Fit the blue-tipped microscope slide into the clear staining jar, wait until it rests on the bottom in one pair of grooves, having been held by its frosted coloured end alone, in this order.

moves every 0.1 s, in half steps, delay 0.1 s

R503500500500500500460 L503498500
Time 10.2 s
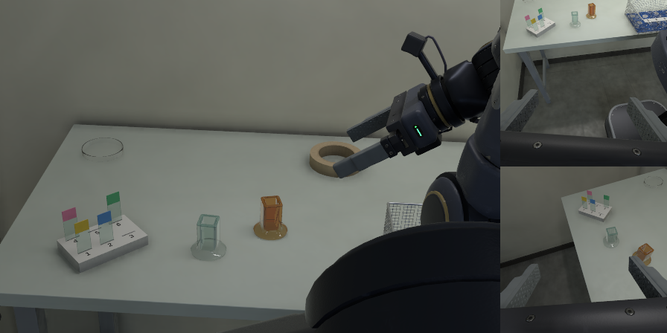C529 R533617467422560518526506596110e574527401 L462616354518559579596507473110e516542290

R495502504500498500460
R480506510500494500460
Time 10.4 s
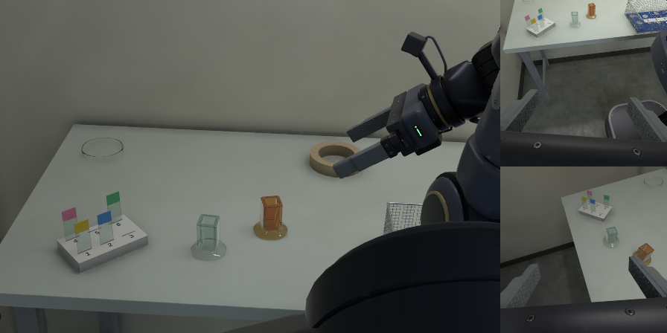C529 R533617467422560518526506596110e574527401 L462616354518559579596507473110e517542290

R463510519500488497500
R447516527501482496460
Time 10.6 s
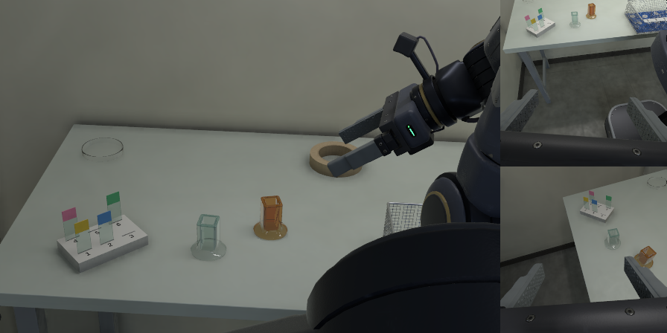C529 R528618469422561514522506597085e575526407 L462616354518559579596507473110e517542290

R430522535501478496467
R418526538502476494500
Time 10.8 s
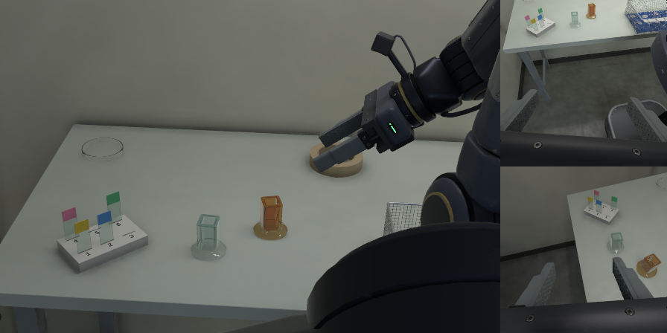C529 R521621473422562508514505599056e575526417 L462616354518559579596507473110e517542290

R414528540502474494500
R414528540502474494500
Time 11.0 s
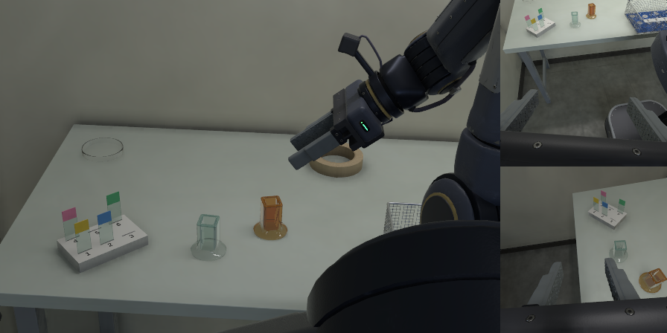C529 R514623476423564502507504600052e575526423 L462616354518559579596507473110e517542290

R416528541502474494500
R417528539502474494500
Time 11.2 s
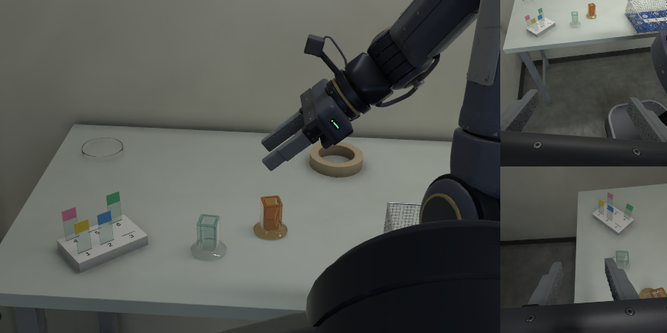C529 R502627482426566493494504600052e569529440 L462616354518559579596507473110e517542290

R418528538504474495500
R417530539504474495500
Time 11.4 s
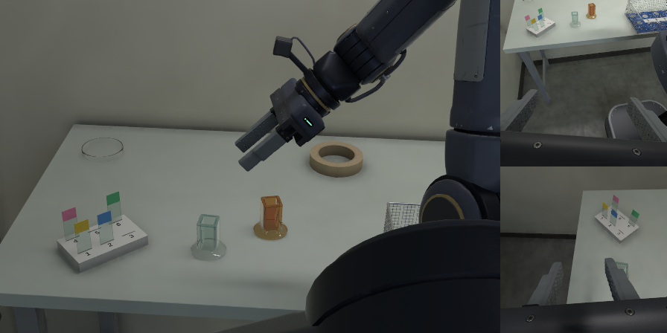C529 R495630485428568488487504599052e567531445 L462616354518559579596507473110e517542290

R418532541504474495500
R418534541504474495500
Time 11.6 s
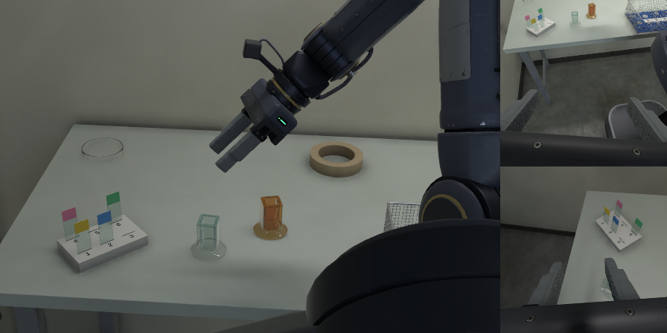C529 R483634491431570480474503597052e558538459 L462616354518559579596507473110e517542290

R421534540504474495500
R420536539505474496500
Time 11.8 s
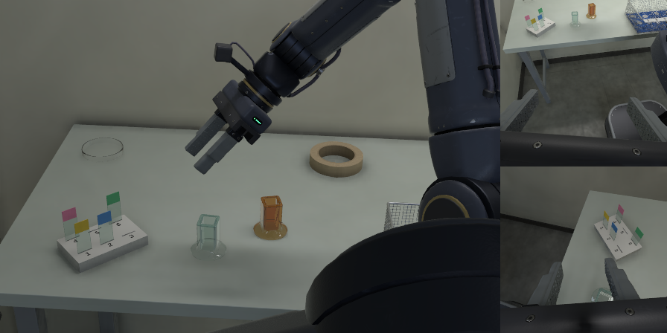C529 R477637494434571475467503594052e555540463 L462616354518559579596507473110e517542290

R421538540506474495500
R421542540506474495500e430580552
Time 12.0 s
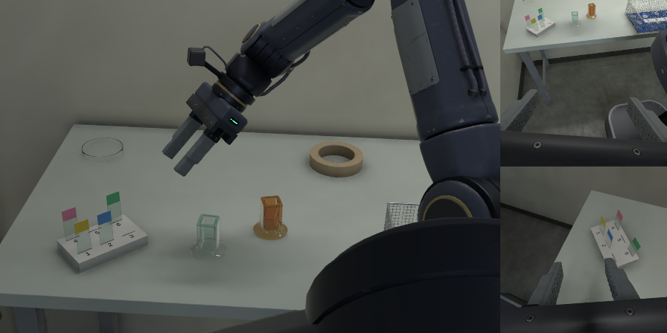C529 R466642499439573469456502590052e543551472 L462616354518559579596507473110e517542290

R428542535505476496500
R440538529504480498500
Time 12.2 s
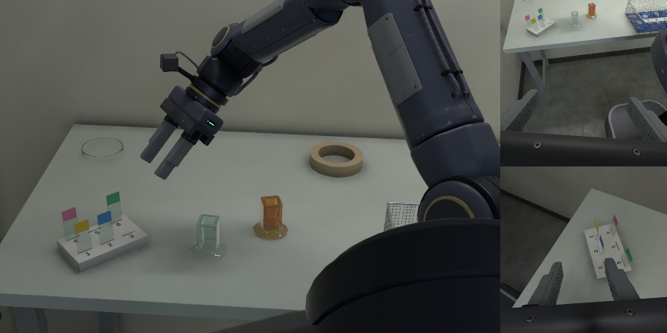C529 R457647504444575464447501585052e536560477 L462616354518559579596507473110e517542290

R455530523504484498500
R469522517504490498500
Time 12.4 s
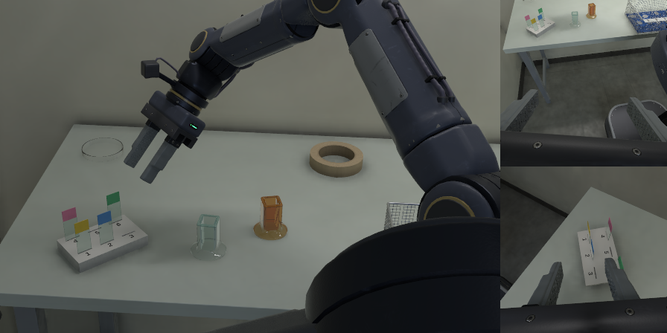C529 R452651506447576461442501581052e530568480 L462616354518559579596507473110e517542290

R484512508503494500500
hold
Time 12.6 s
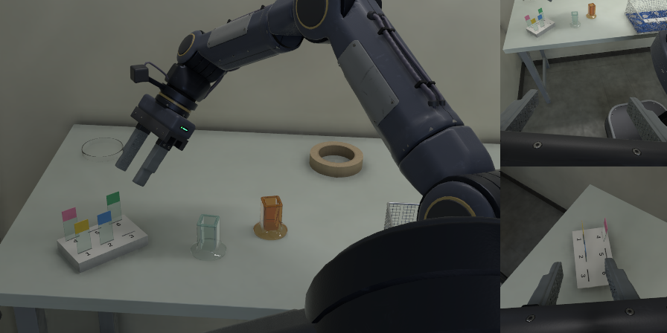C529 R450653508449576461439500580052e528571481 L462616354518559579596507473110e517542290

hold
R501496498
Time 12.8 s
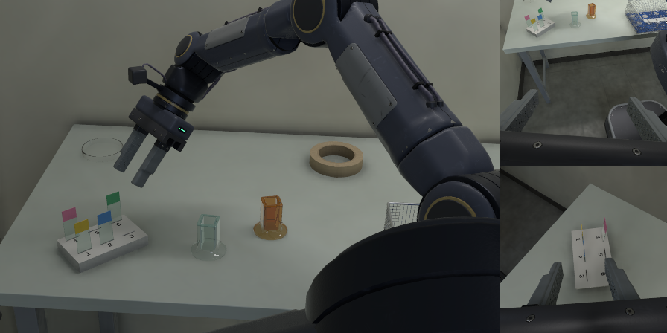C529 R450653508449576461439500579052e528571481 L462616354518559579596507473110e517542290

L501500498
R501496498
R502494497
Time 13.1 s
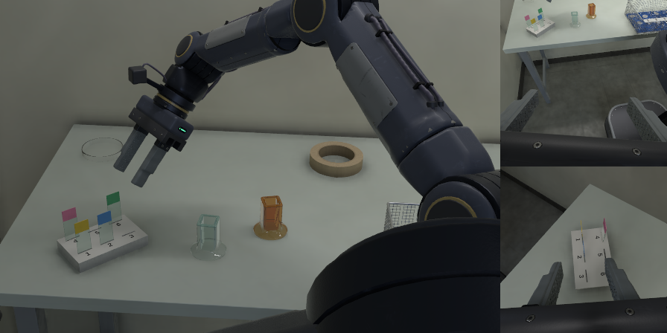C529 R450653508449576461439500580052e528571481 L462616354518559579596507473110e517542290

hold
hold
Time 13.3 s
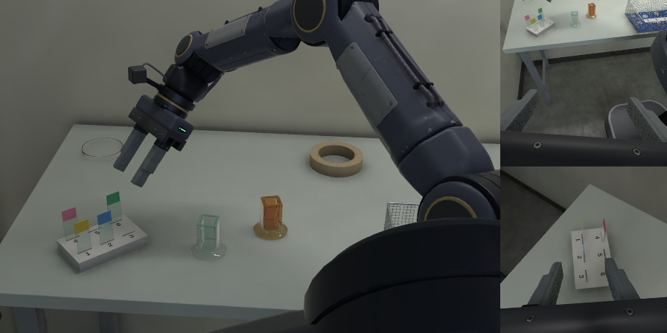C529 R450653507449576461439500580052e528571480 L462616354518559579596507473110e517542290

hold
R496506495500500500474
R492516491500498500500
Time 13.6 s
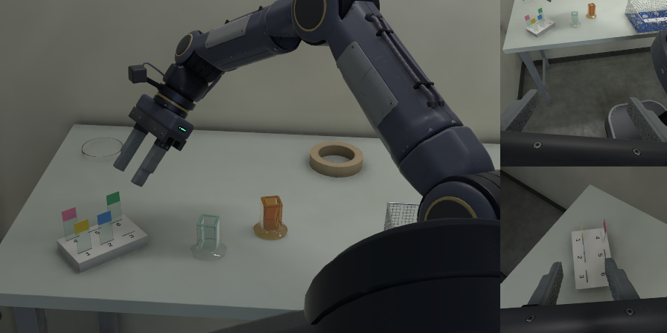C529 R450653507449576461439500580052e528571480 L462616354518559579596507473110e517542290

R487522487
R487524485500496500500
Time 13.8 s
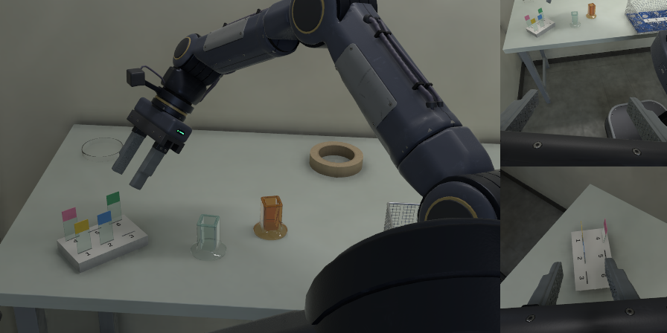C529 R448655507449576460439500579042e526573481 L462616354518559579596507473110e517542290

R485526483
R484526485500498500500
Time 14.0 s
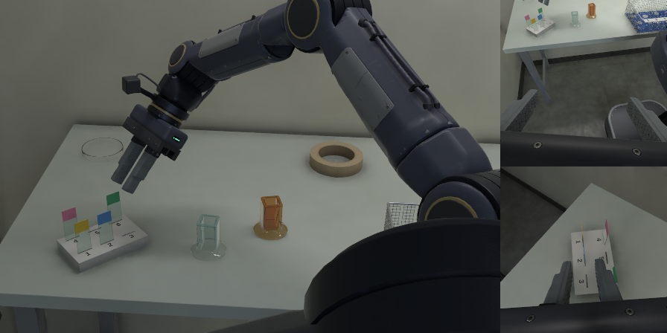C529 R447658505450576460438500578026e525575481 L462616354518559579596507473110e517542290

R484526485500498500500
R485526483
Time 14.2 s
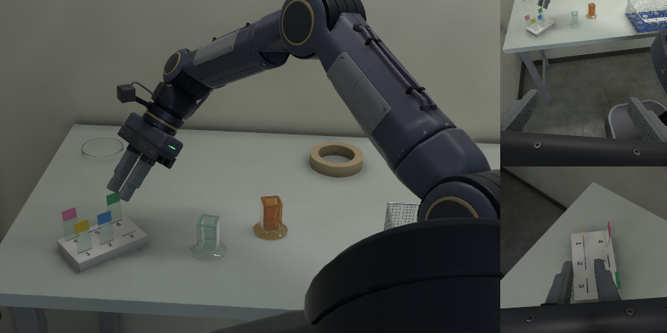C529 R445661504450576459437501578026e523577481 L462616354518559579596507473110e517542290

R485526483
R487522485
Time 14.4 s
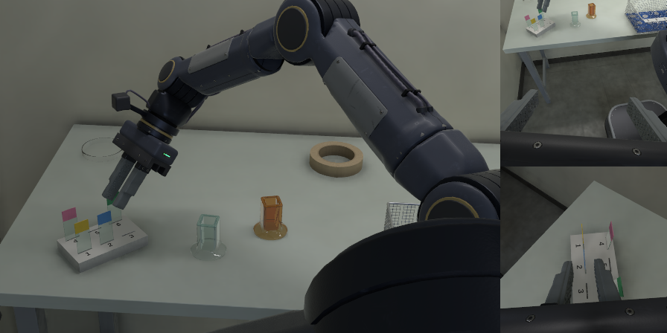C529 R443664502450576459437501578026e522579481 L462616354518559579596507473110e517542290

R488518486
R490512490
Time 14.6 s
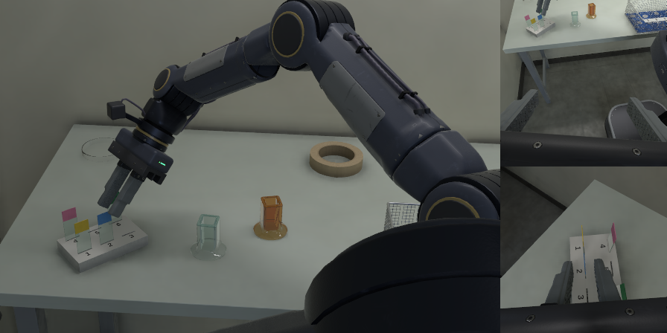C529 R441666501450576459437501578026e521580481 L462616354518559579596507473110e517542290

R495506494
hold
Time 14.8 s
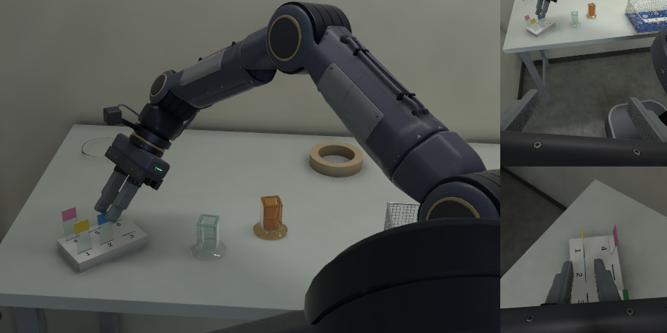C529 R440668500450576459437501578026e520581481 L462616354518559579596507473110e517542290

hold
hold
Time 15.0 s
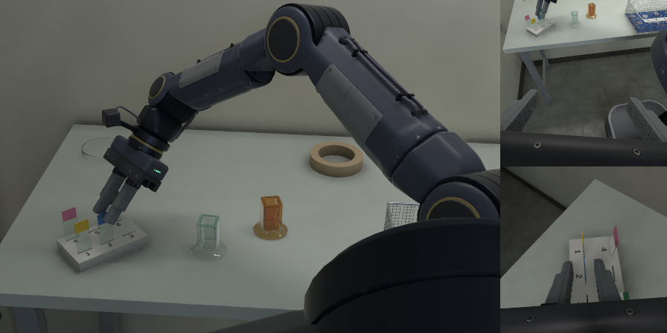C529 R440668500450576459437501578026e520581481 L462616354518559579596507473110e517542290

hold
R503498500502500501474
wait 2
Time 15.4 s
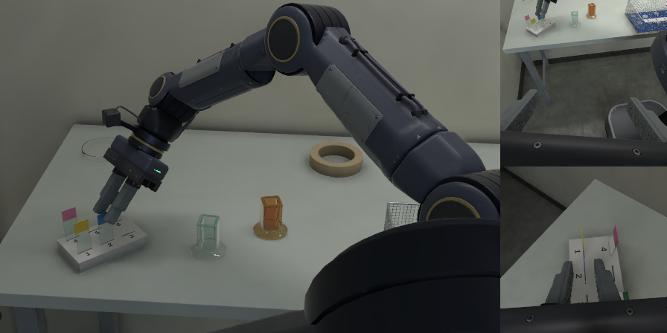C529 R440668500450576459437500578026e520581481 L462616354518559579596507473110e517542290

hold
hold
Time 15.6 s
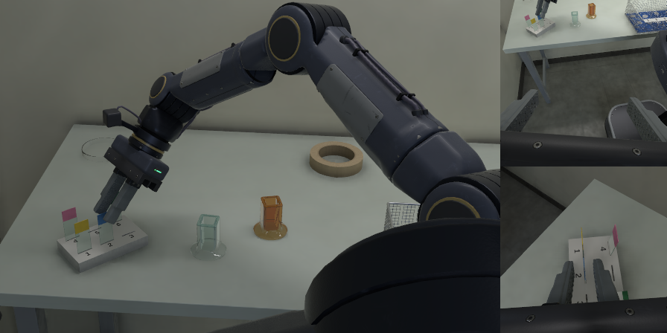C529 R440668500450576459437500578009e520581481 L462616354518559579596507473110e517542290

hold
R502494497
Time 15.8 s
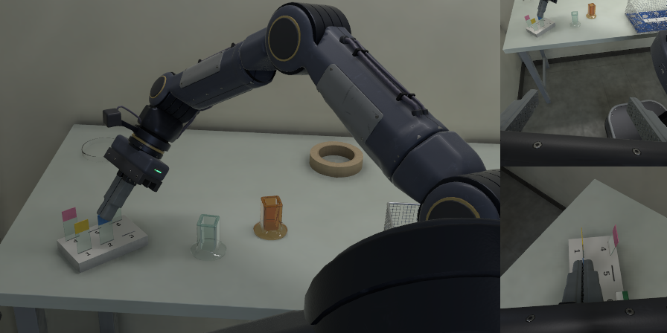C529 R440668500450576459437500578000e520581481 L462616354518559579596507473110e517542290

R501484498
R501474498
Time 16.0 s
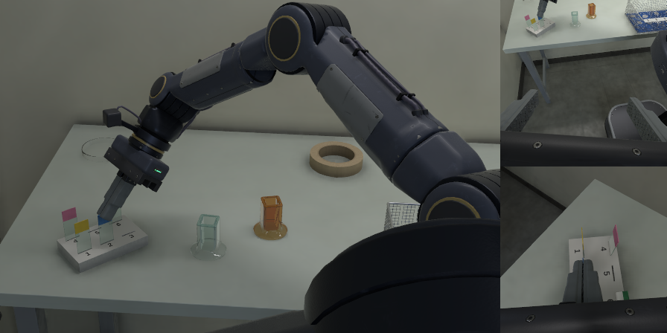C529 R440668500450576459437500578000e520580480 L462616354518559579596507473110e517542290

R501470498
R501456498
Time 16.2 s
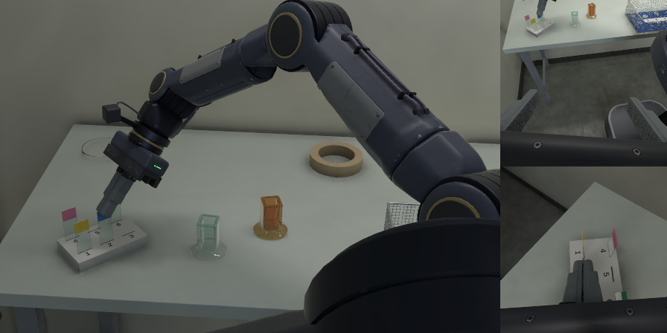C529 R440665500450576459437500578000e521578480 L462616354518559579596507473110e517542290

R501438498
R504426498500502500500
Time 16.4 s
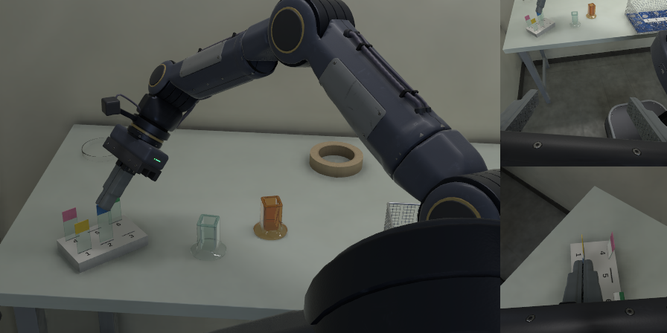C529 R440660500450576459437500578000e522575479 L462616354518559579596507473110e517542290

R508428496500506500500
R519440492499514502500
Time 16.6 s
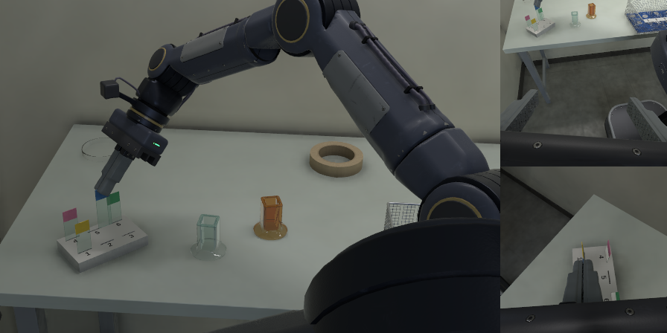C529 R440652500449576460438500578000e524570477 L462616354518559579596507473110e517542290

R538458486499526502500
R552476485500534500500
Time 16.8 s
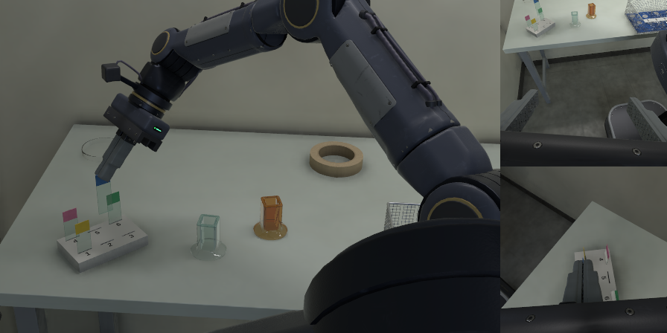C529 R443647499446576463443500582000e528562475 L462616354518559579596507473110e517542290

R559488482500536500500
R560498481498534499500
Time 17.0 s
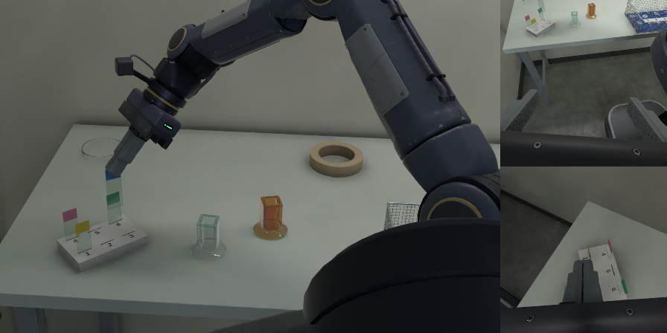C529 R447645498443576469452500588000e532558473 L462616354518559579596507473110e517542290

R563500480498536499500
R560500481501534498500
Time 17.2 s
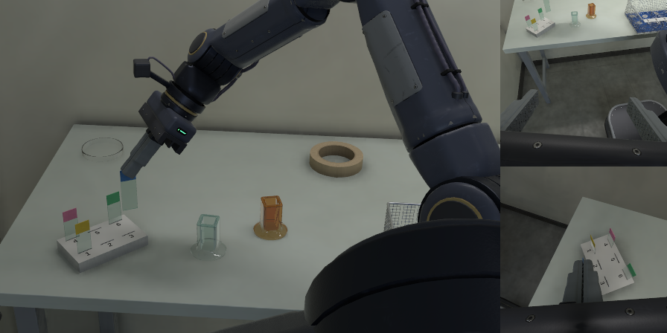C529 R455645495439576478467501595000e540549469 L462616354518559579596507473110e517542290

R560502481501534498500
R561502479500536500500
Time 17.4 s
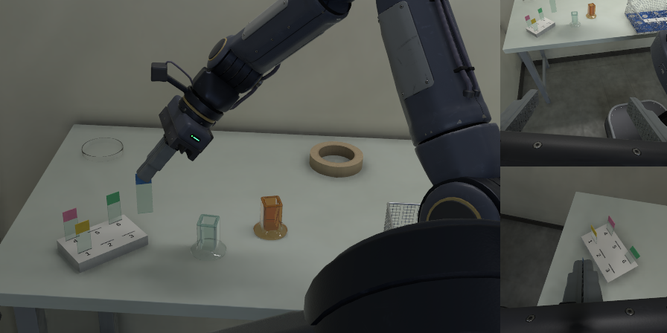C529 R461645493437576487480500598000e545545466 L462616354518559579596507473110e517542290

R563500480500536500500
R561500483500532500500
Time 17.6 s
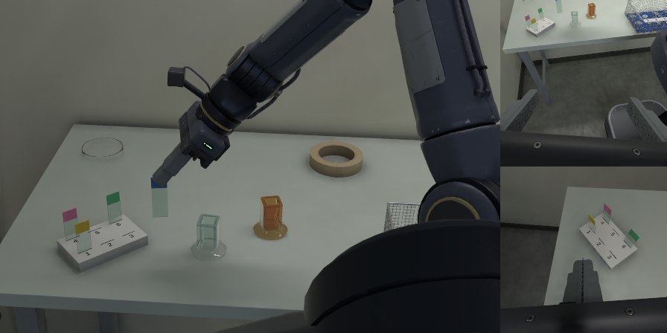C529 R468645491435576496494500600000e550541463 L462616354518559579596507473110e517542290

R555502484500530500500
R543502487500524500500
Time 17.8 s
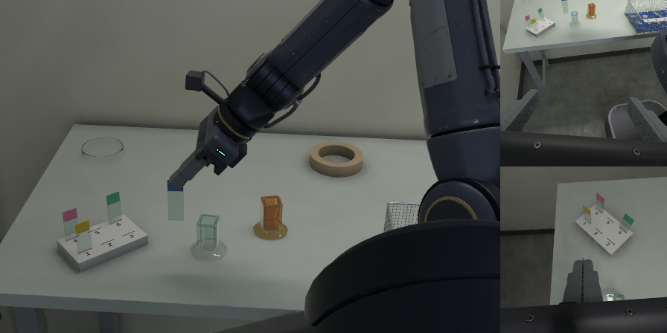C529 R473645490435576502503500600000e553540461 L462616354518559579596507473110e517542290

R530502490500516500500
R518500493500508500500
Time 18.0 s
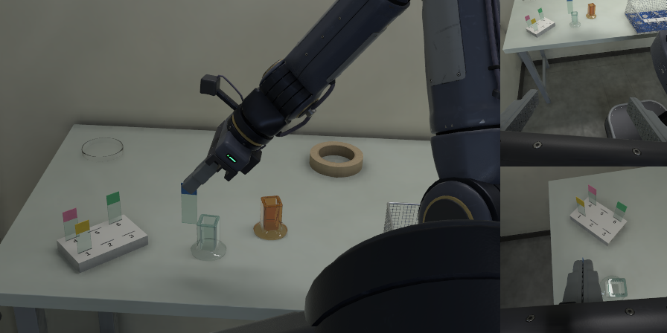C529 R478646488436576509514500599000e557538459 L462616354518559579596507473110e517542290

R508500496500504500500
hold
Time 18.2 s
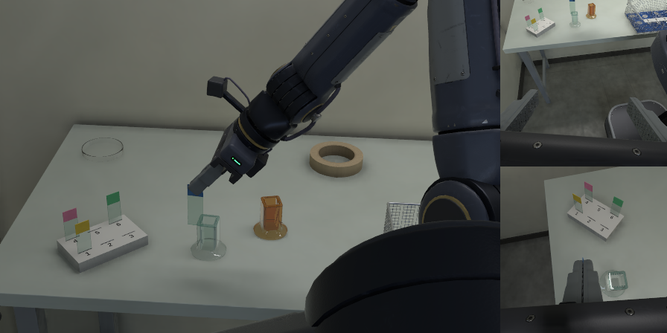C529 R480646488436576511517500599000e557538459 L462616354518559579596507473110e517542290

hold
hold
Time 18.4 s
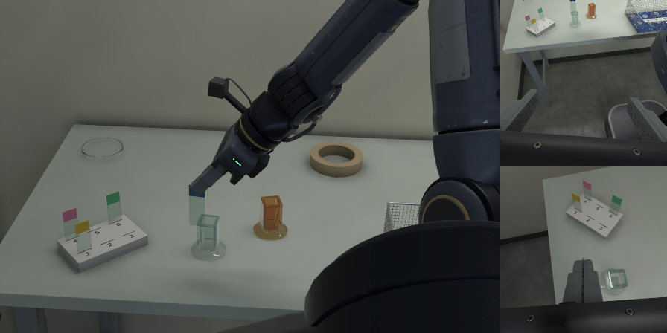C529 R480646488436576511517500598000e557538459 L462616354518559579596507473110e517542290

R503498510
R507498520
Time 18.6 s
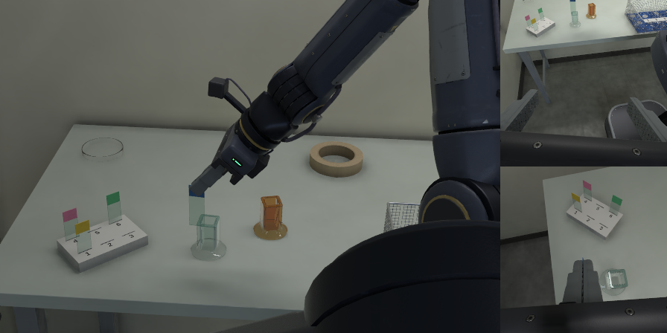C529 R480646488436576511517500599000e557538459 L462616354518559579596507473110e517542290

R511500526
R509502527500498500500
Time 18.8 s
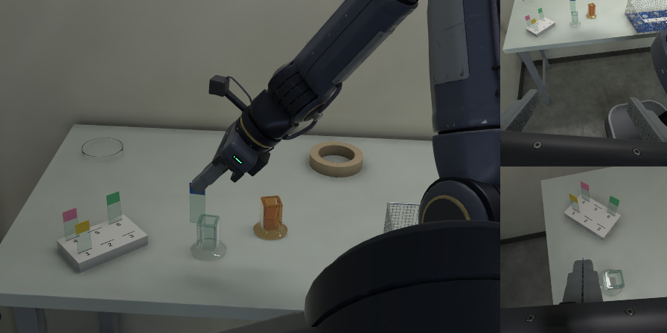C529 R480646490436576511517500599000e557538459 L462616354518559579596507473110e517542290

R510502530
R508502529
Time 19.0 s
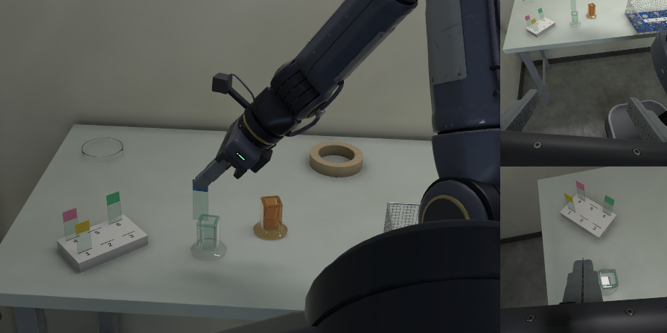C529 R481647494436576510516500599000e556539461 L462616354518559579596507473110e517542290

R509502527
R509506527
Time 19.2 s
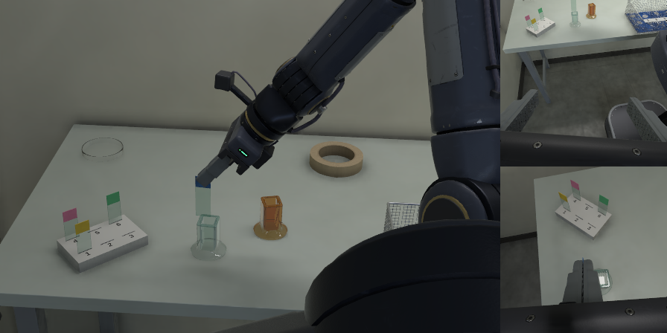C529 R482647497436576510516500599000e556539462 L462616354518559579596507473110e517542290

R509512524
R507516520
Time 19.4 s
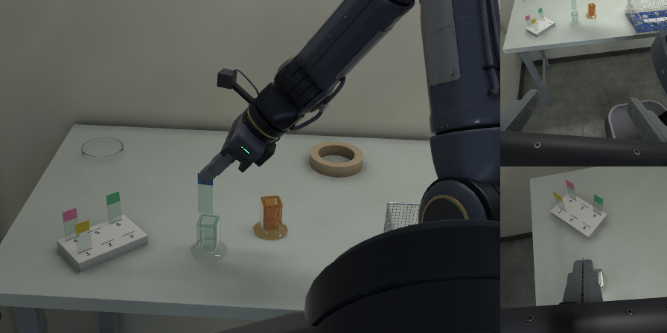C529 R483648500436576510516500599000e555541463 L462616354518559579596507473110e517542290

R504516511
R503516502
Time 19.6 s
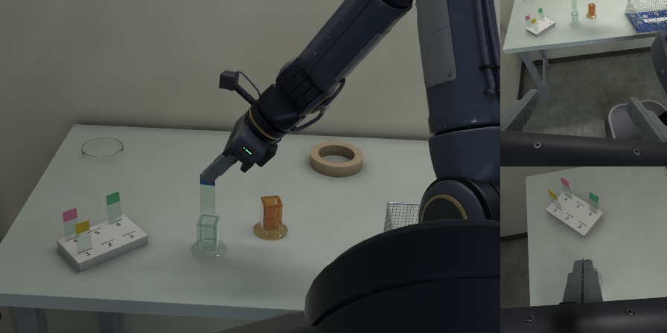C529 R483650502436576510516500599000e555542465 L462616354518559579596507473110e517542290

hold
hold
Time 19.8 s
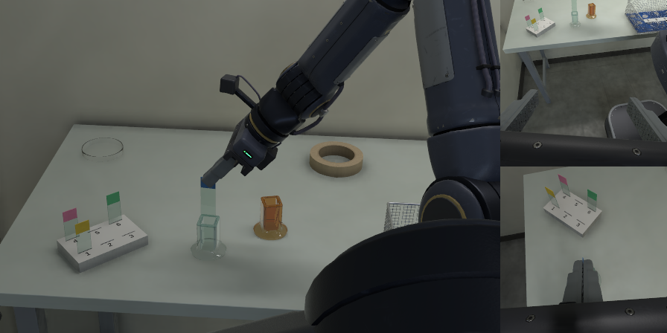C529 R483652502436576510516500599000e555543466 L462616354518559579596507473110e517542290

hold
R500502497
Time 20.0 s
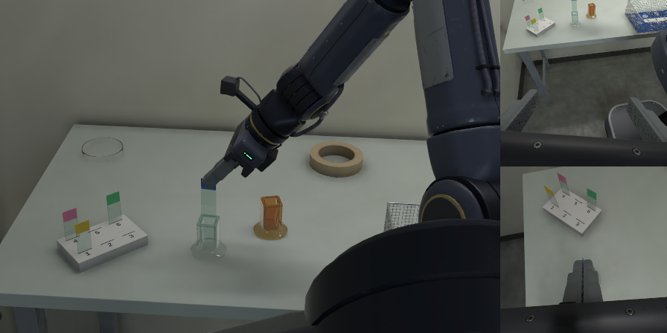C529 R484652502436576511516500599000e555543466 L462616354518559579596507473110e517542290

R500506497
R501508498
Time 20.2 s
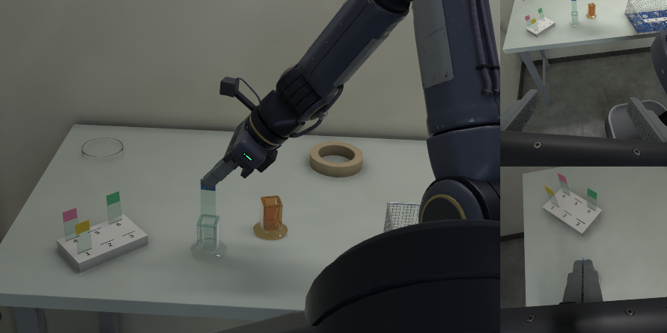C529 R483653502436576510516500599000e554543467 L462616354518559579596507473110e517542290

R503508500e504508511
R503508500
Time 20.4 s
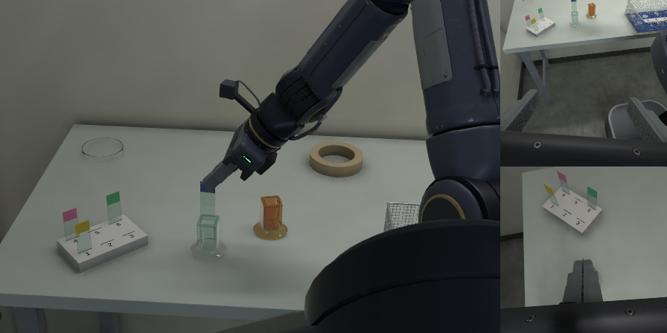C529 R483654502436576511516500599000e555544468 L462616354518559579596507473110e517542290

R501510498
R501510498
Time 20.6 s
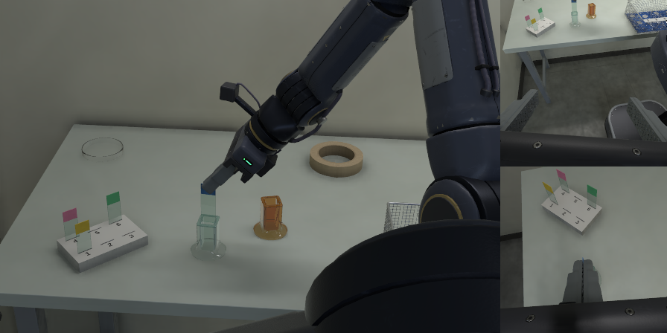C529 R483655502436576510516500599000e555545469 L462616354518559579596507473110e517542290

R501508498
R501508498
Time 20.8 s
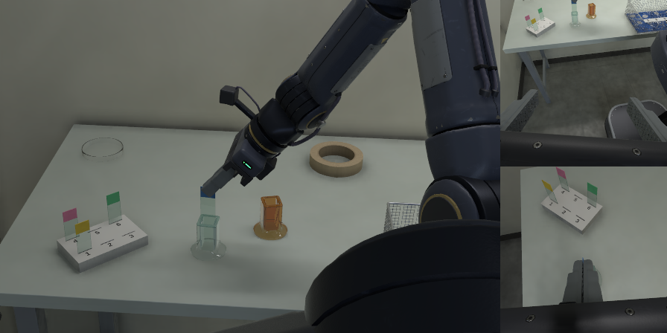C529 R483656502436576510516500599000e555546469 L462616354518559579596507473110e517542290

R502508497
R504510498
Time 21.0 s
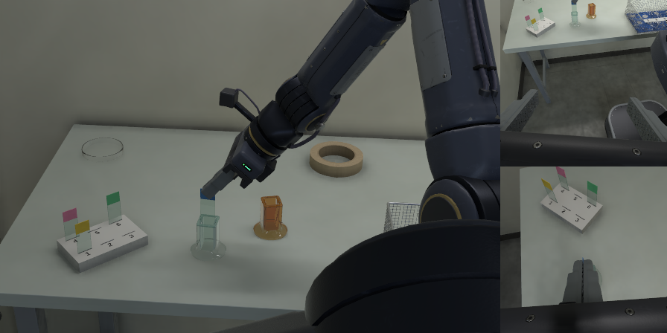C529 R483657502436576511516500599000e555546470 L462616354518559579596507473110e517542290

R503510500
R501510498
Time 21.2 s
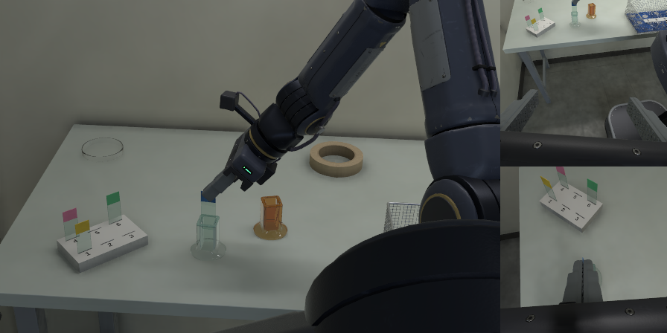C529 R483659502436576511516500599000e555547471 L462616354518559579596507473110e517542290

R501508498
R501508498
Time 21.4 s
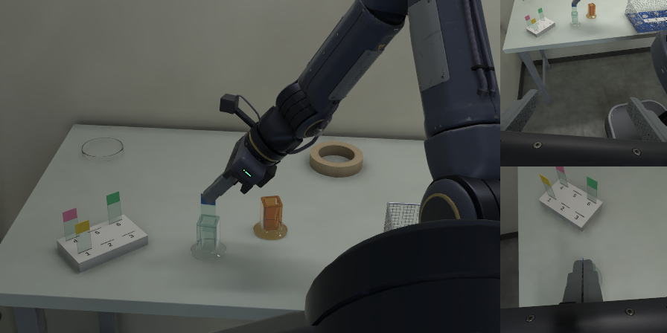C529 R483660502436576510516500599000e554548472 L462616354518559579596507473110e517542290

R501508498
R501508498
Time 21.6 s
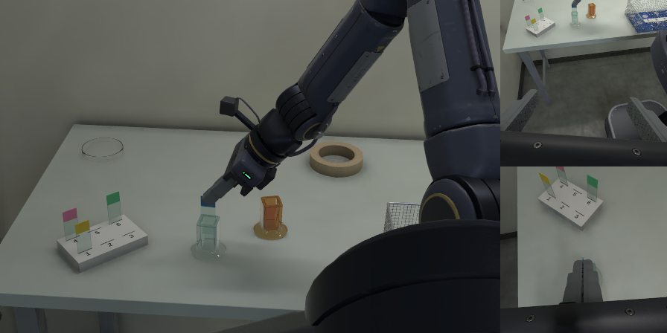C529 R483661502436576510516500599000e554549473 L462616354518559579596507473110e517542290

R503510500
R503510500
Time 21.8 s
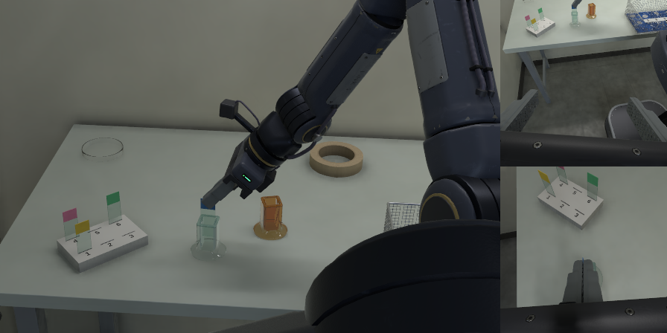C529 R483662502436576510516500599000e554549473 L462616354518559579596507473110e517542290

R501508498
R501508498
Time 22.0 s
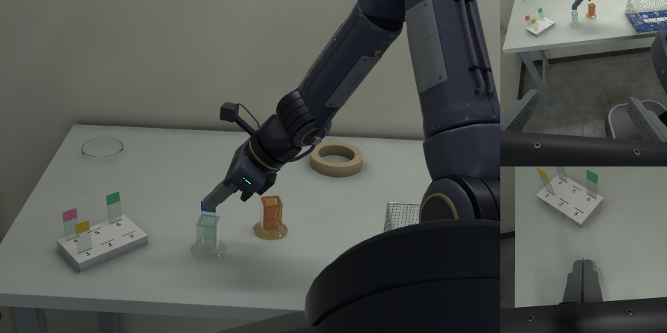C529 R483663502436576510516500599000e554551475 L462616354518559579596507473110e517542290

R501508498
R501508498
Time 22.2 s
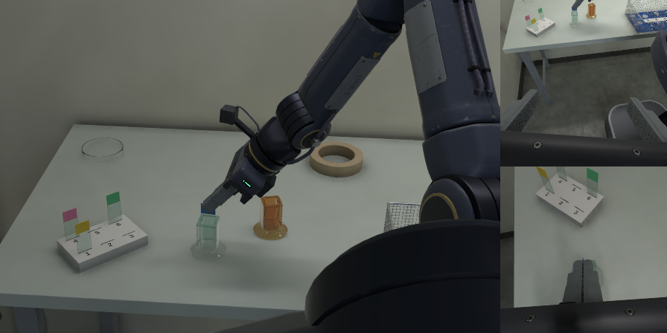C529 R483664502436576510516500599000e554551476 L462616354518559579596507473110e517542290

R501508498
R503508500
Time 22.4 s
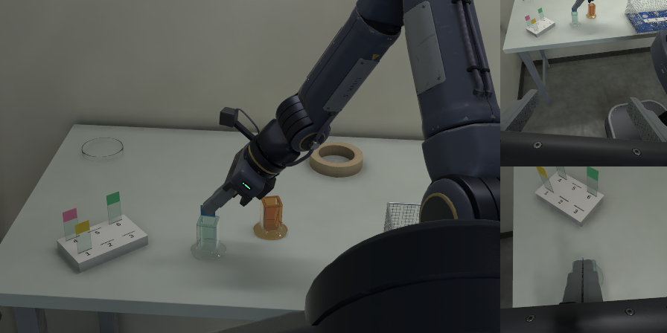C529 R483665502436576511516500599000e554552476 L462616354518559579596507473110e517542290

R503508500
R501504498
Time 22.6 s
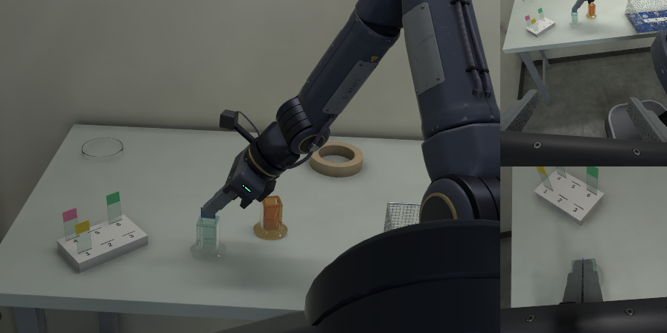C529 R483666502436576510516500599000e554553477 L462616354518559579596507473110e517542290

R501502498
hold
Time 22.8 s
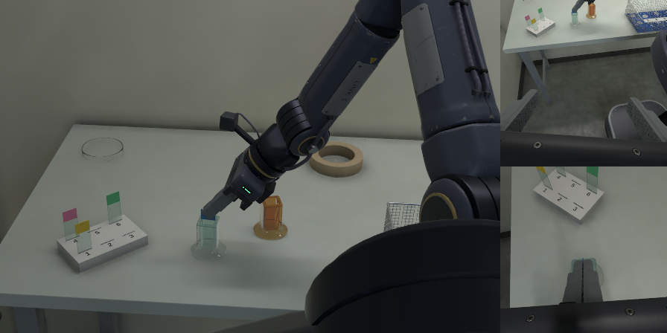C529 R483667502436576511516500599000e554553477 L462616354518559579596507473110e517542290

R502500497
R502502497
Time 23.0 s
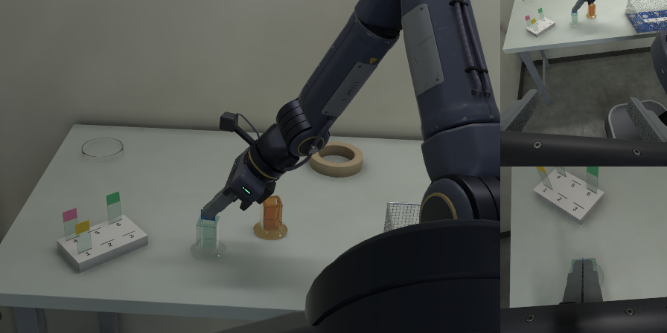C529 R483667502436576511516500599000e554553477 L462616354518559579596507473110e517542290

R501504498
hold
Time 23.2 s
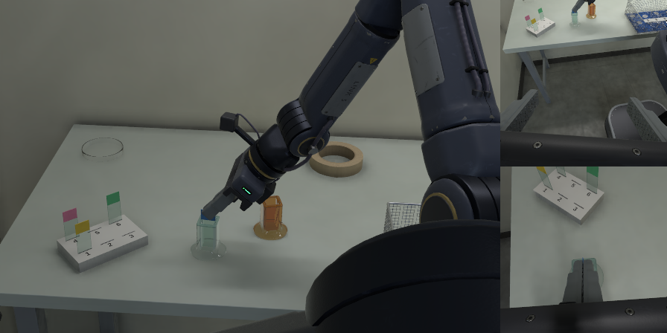C529 R483667502436576511516500599000e554553478 L462616354518559579596507473110e517542290

R501498498
hold
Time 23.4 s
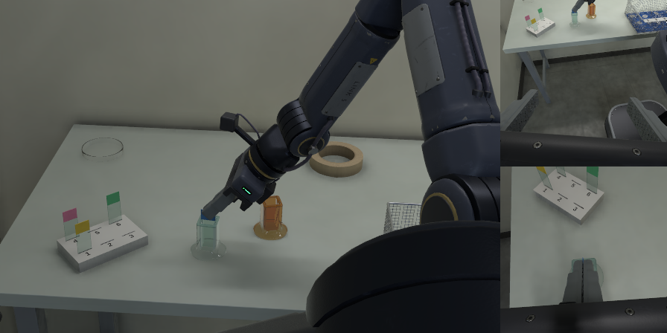C529 R483667502436576511516500599000e554553477 L462616354518559579596507473110e517542290

hold
hold
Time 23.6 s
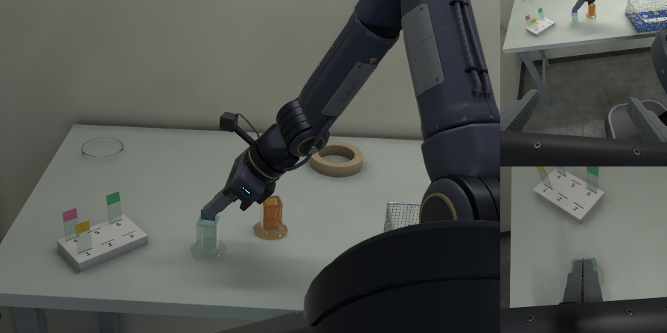C529 R483667502436576511516500599000e554553477 L462616354518559579596507473110e517542290

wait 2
R503498500500498500518
hold
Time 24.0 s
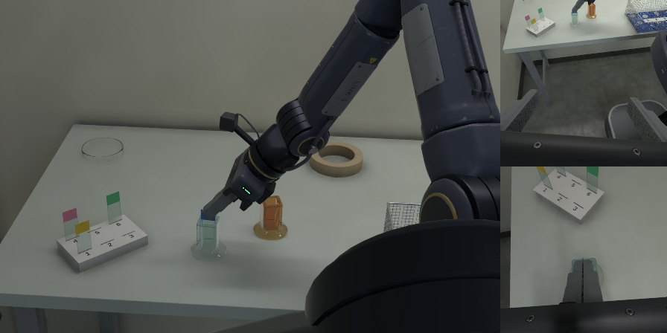C529 R483667502436576510516500599000e554553477 L462616354518559579596507473110e517542290

R501498498500500500500
hold
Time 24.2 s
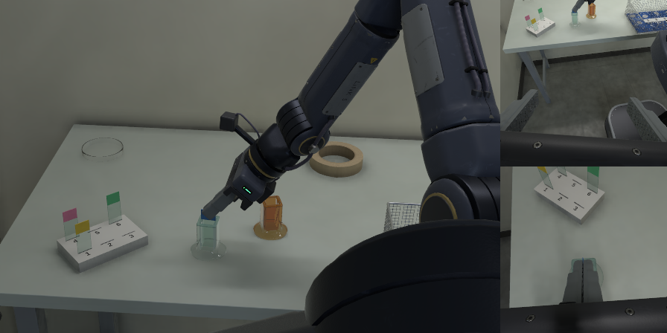C529 R483667502436576510515500599000e554553477 L462616354518559579596507473110e517542290

hold
hold
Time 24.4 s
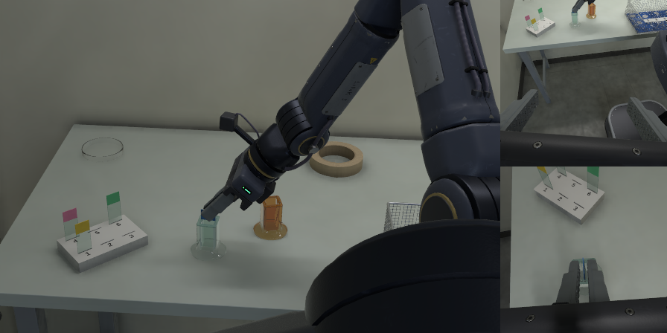C529 R483667502436576510516500599018e554553477 L462616354518559579596507473110e517542290

R504494498500500500532
R510482497
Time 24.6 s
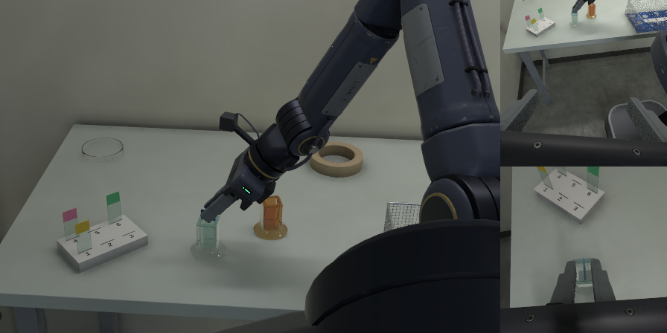C529 R483667502436576510516500599025e554553477 L462616354518559579596507473110e517542290

R518466496
R526450495
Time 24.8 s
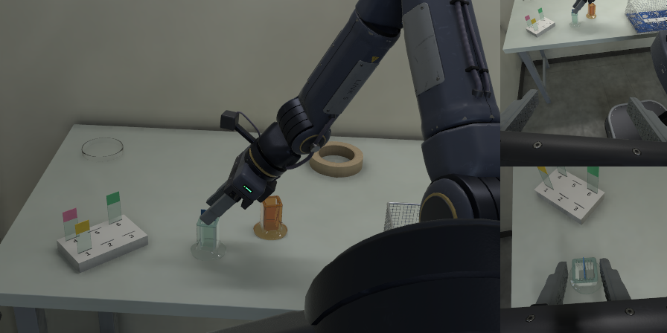C529 R484665502436576510516500599046e554552476 L462616354518559579596507473110e517542290

R528440494
R525434494
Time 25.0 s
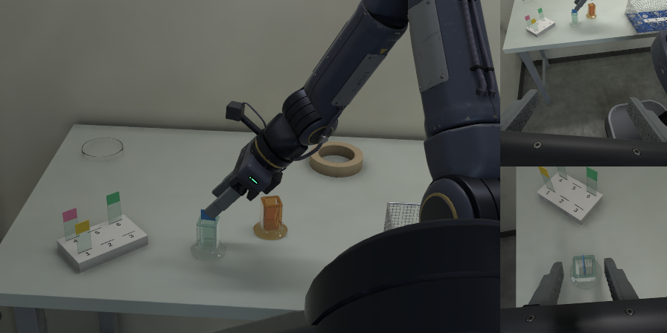C529 R487659502436576510516500599050e557545469 L462616354518559579596507473110e517542290

R519440495
R515454497
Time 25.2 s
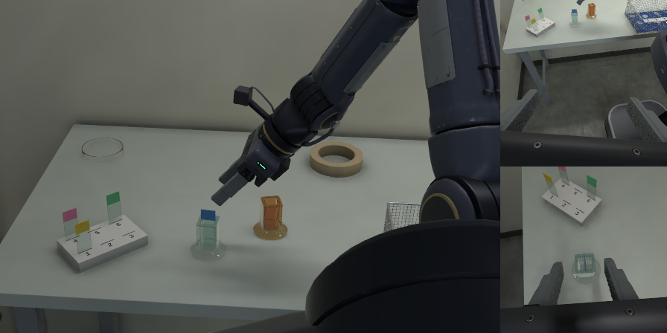C529 R490652501436576510516500599050e558541464 L462616354518559579596507473110e517542290

R511472499
R506488499
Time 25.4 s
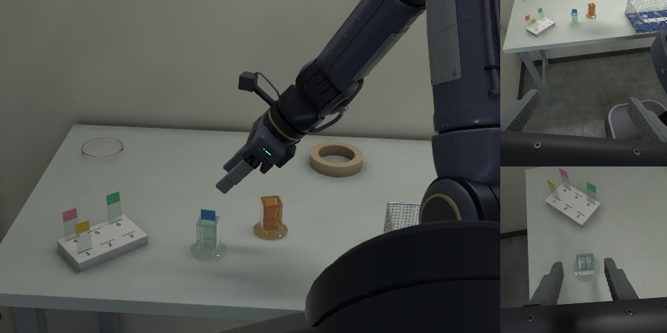C529 R491648501436576510516500599050e559539461 L462616354518559579596507473110e517542290

hold
R501498498
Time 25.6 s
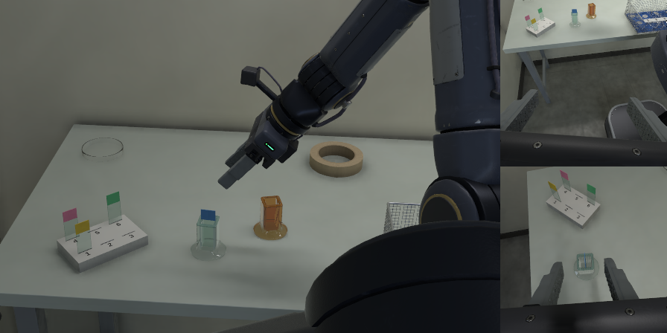C529 R491647501436576510516500599050e560539461 L462616354518559579596507473110e517542290

hold
hold
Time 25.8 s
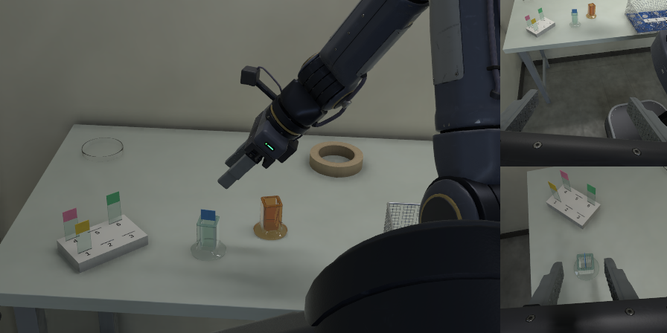C529 R491647501436576510516500599050e560538461 L462616354518559579596507473110e517542290

hold
hold
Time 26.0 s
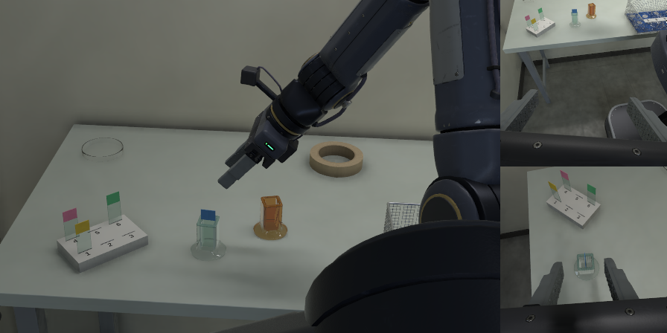C529 R491647501436576510516500599050e560538461 L462616354518559579596507473110e517542290

hold
hold
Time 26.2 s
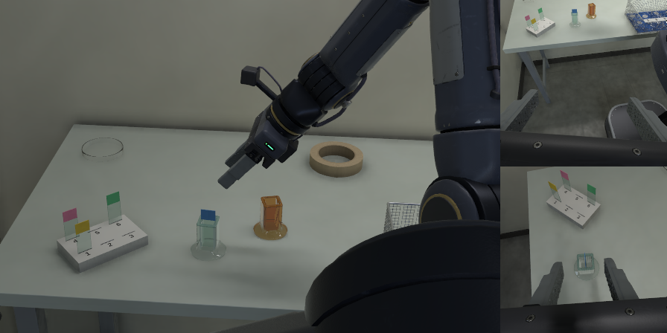C529 R491647501436576510516500599050e560538461 L462616354518559579596507473110e517542290

hold
hold
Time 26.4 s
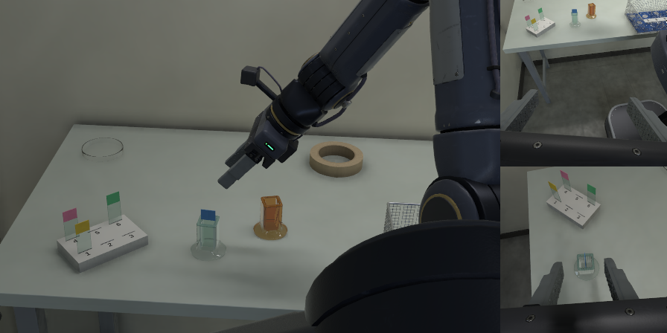C529 R491647501436576510516500599050e560538461 L462616354518559579596507473110e517542290

hold
hold
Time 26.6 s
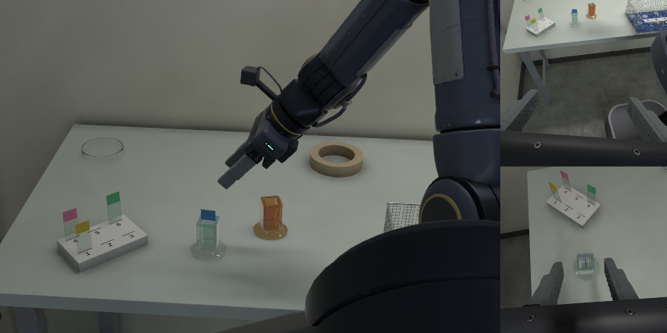C529 R491647501436576510516500599050e560538461 L462616354518559579596507473110e517542290

hold
hold
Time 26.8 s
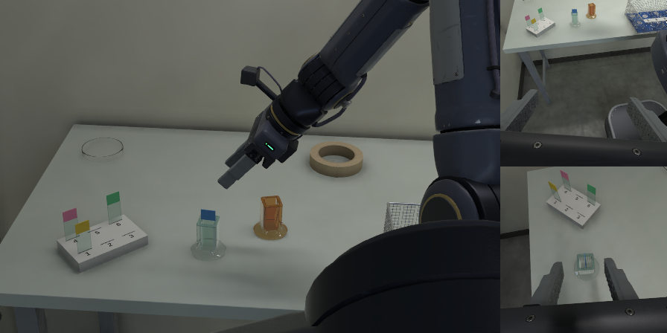C529 R491647501436576510516500599050e560538461 L462616354518559579596507473110e517542290

hold
hold
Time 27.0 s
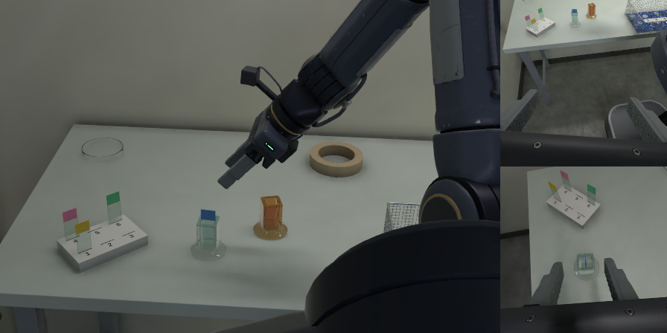C529 R491647501436576510516500599050e560538461 L462616354518559579596507473110e517542290

done
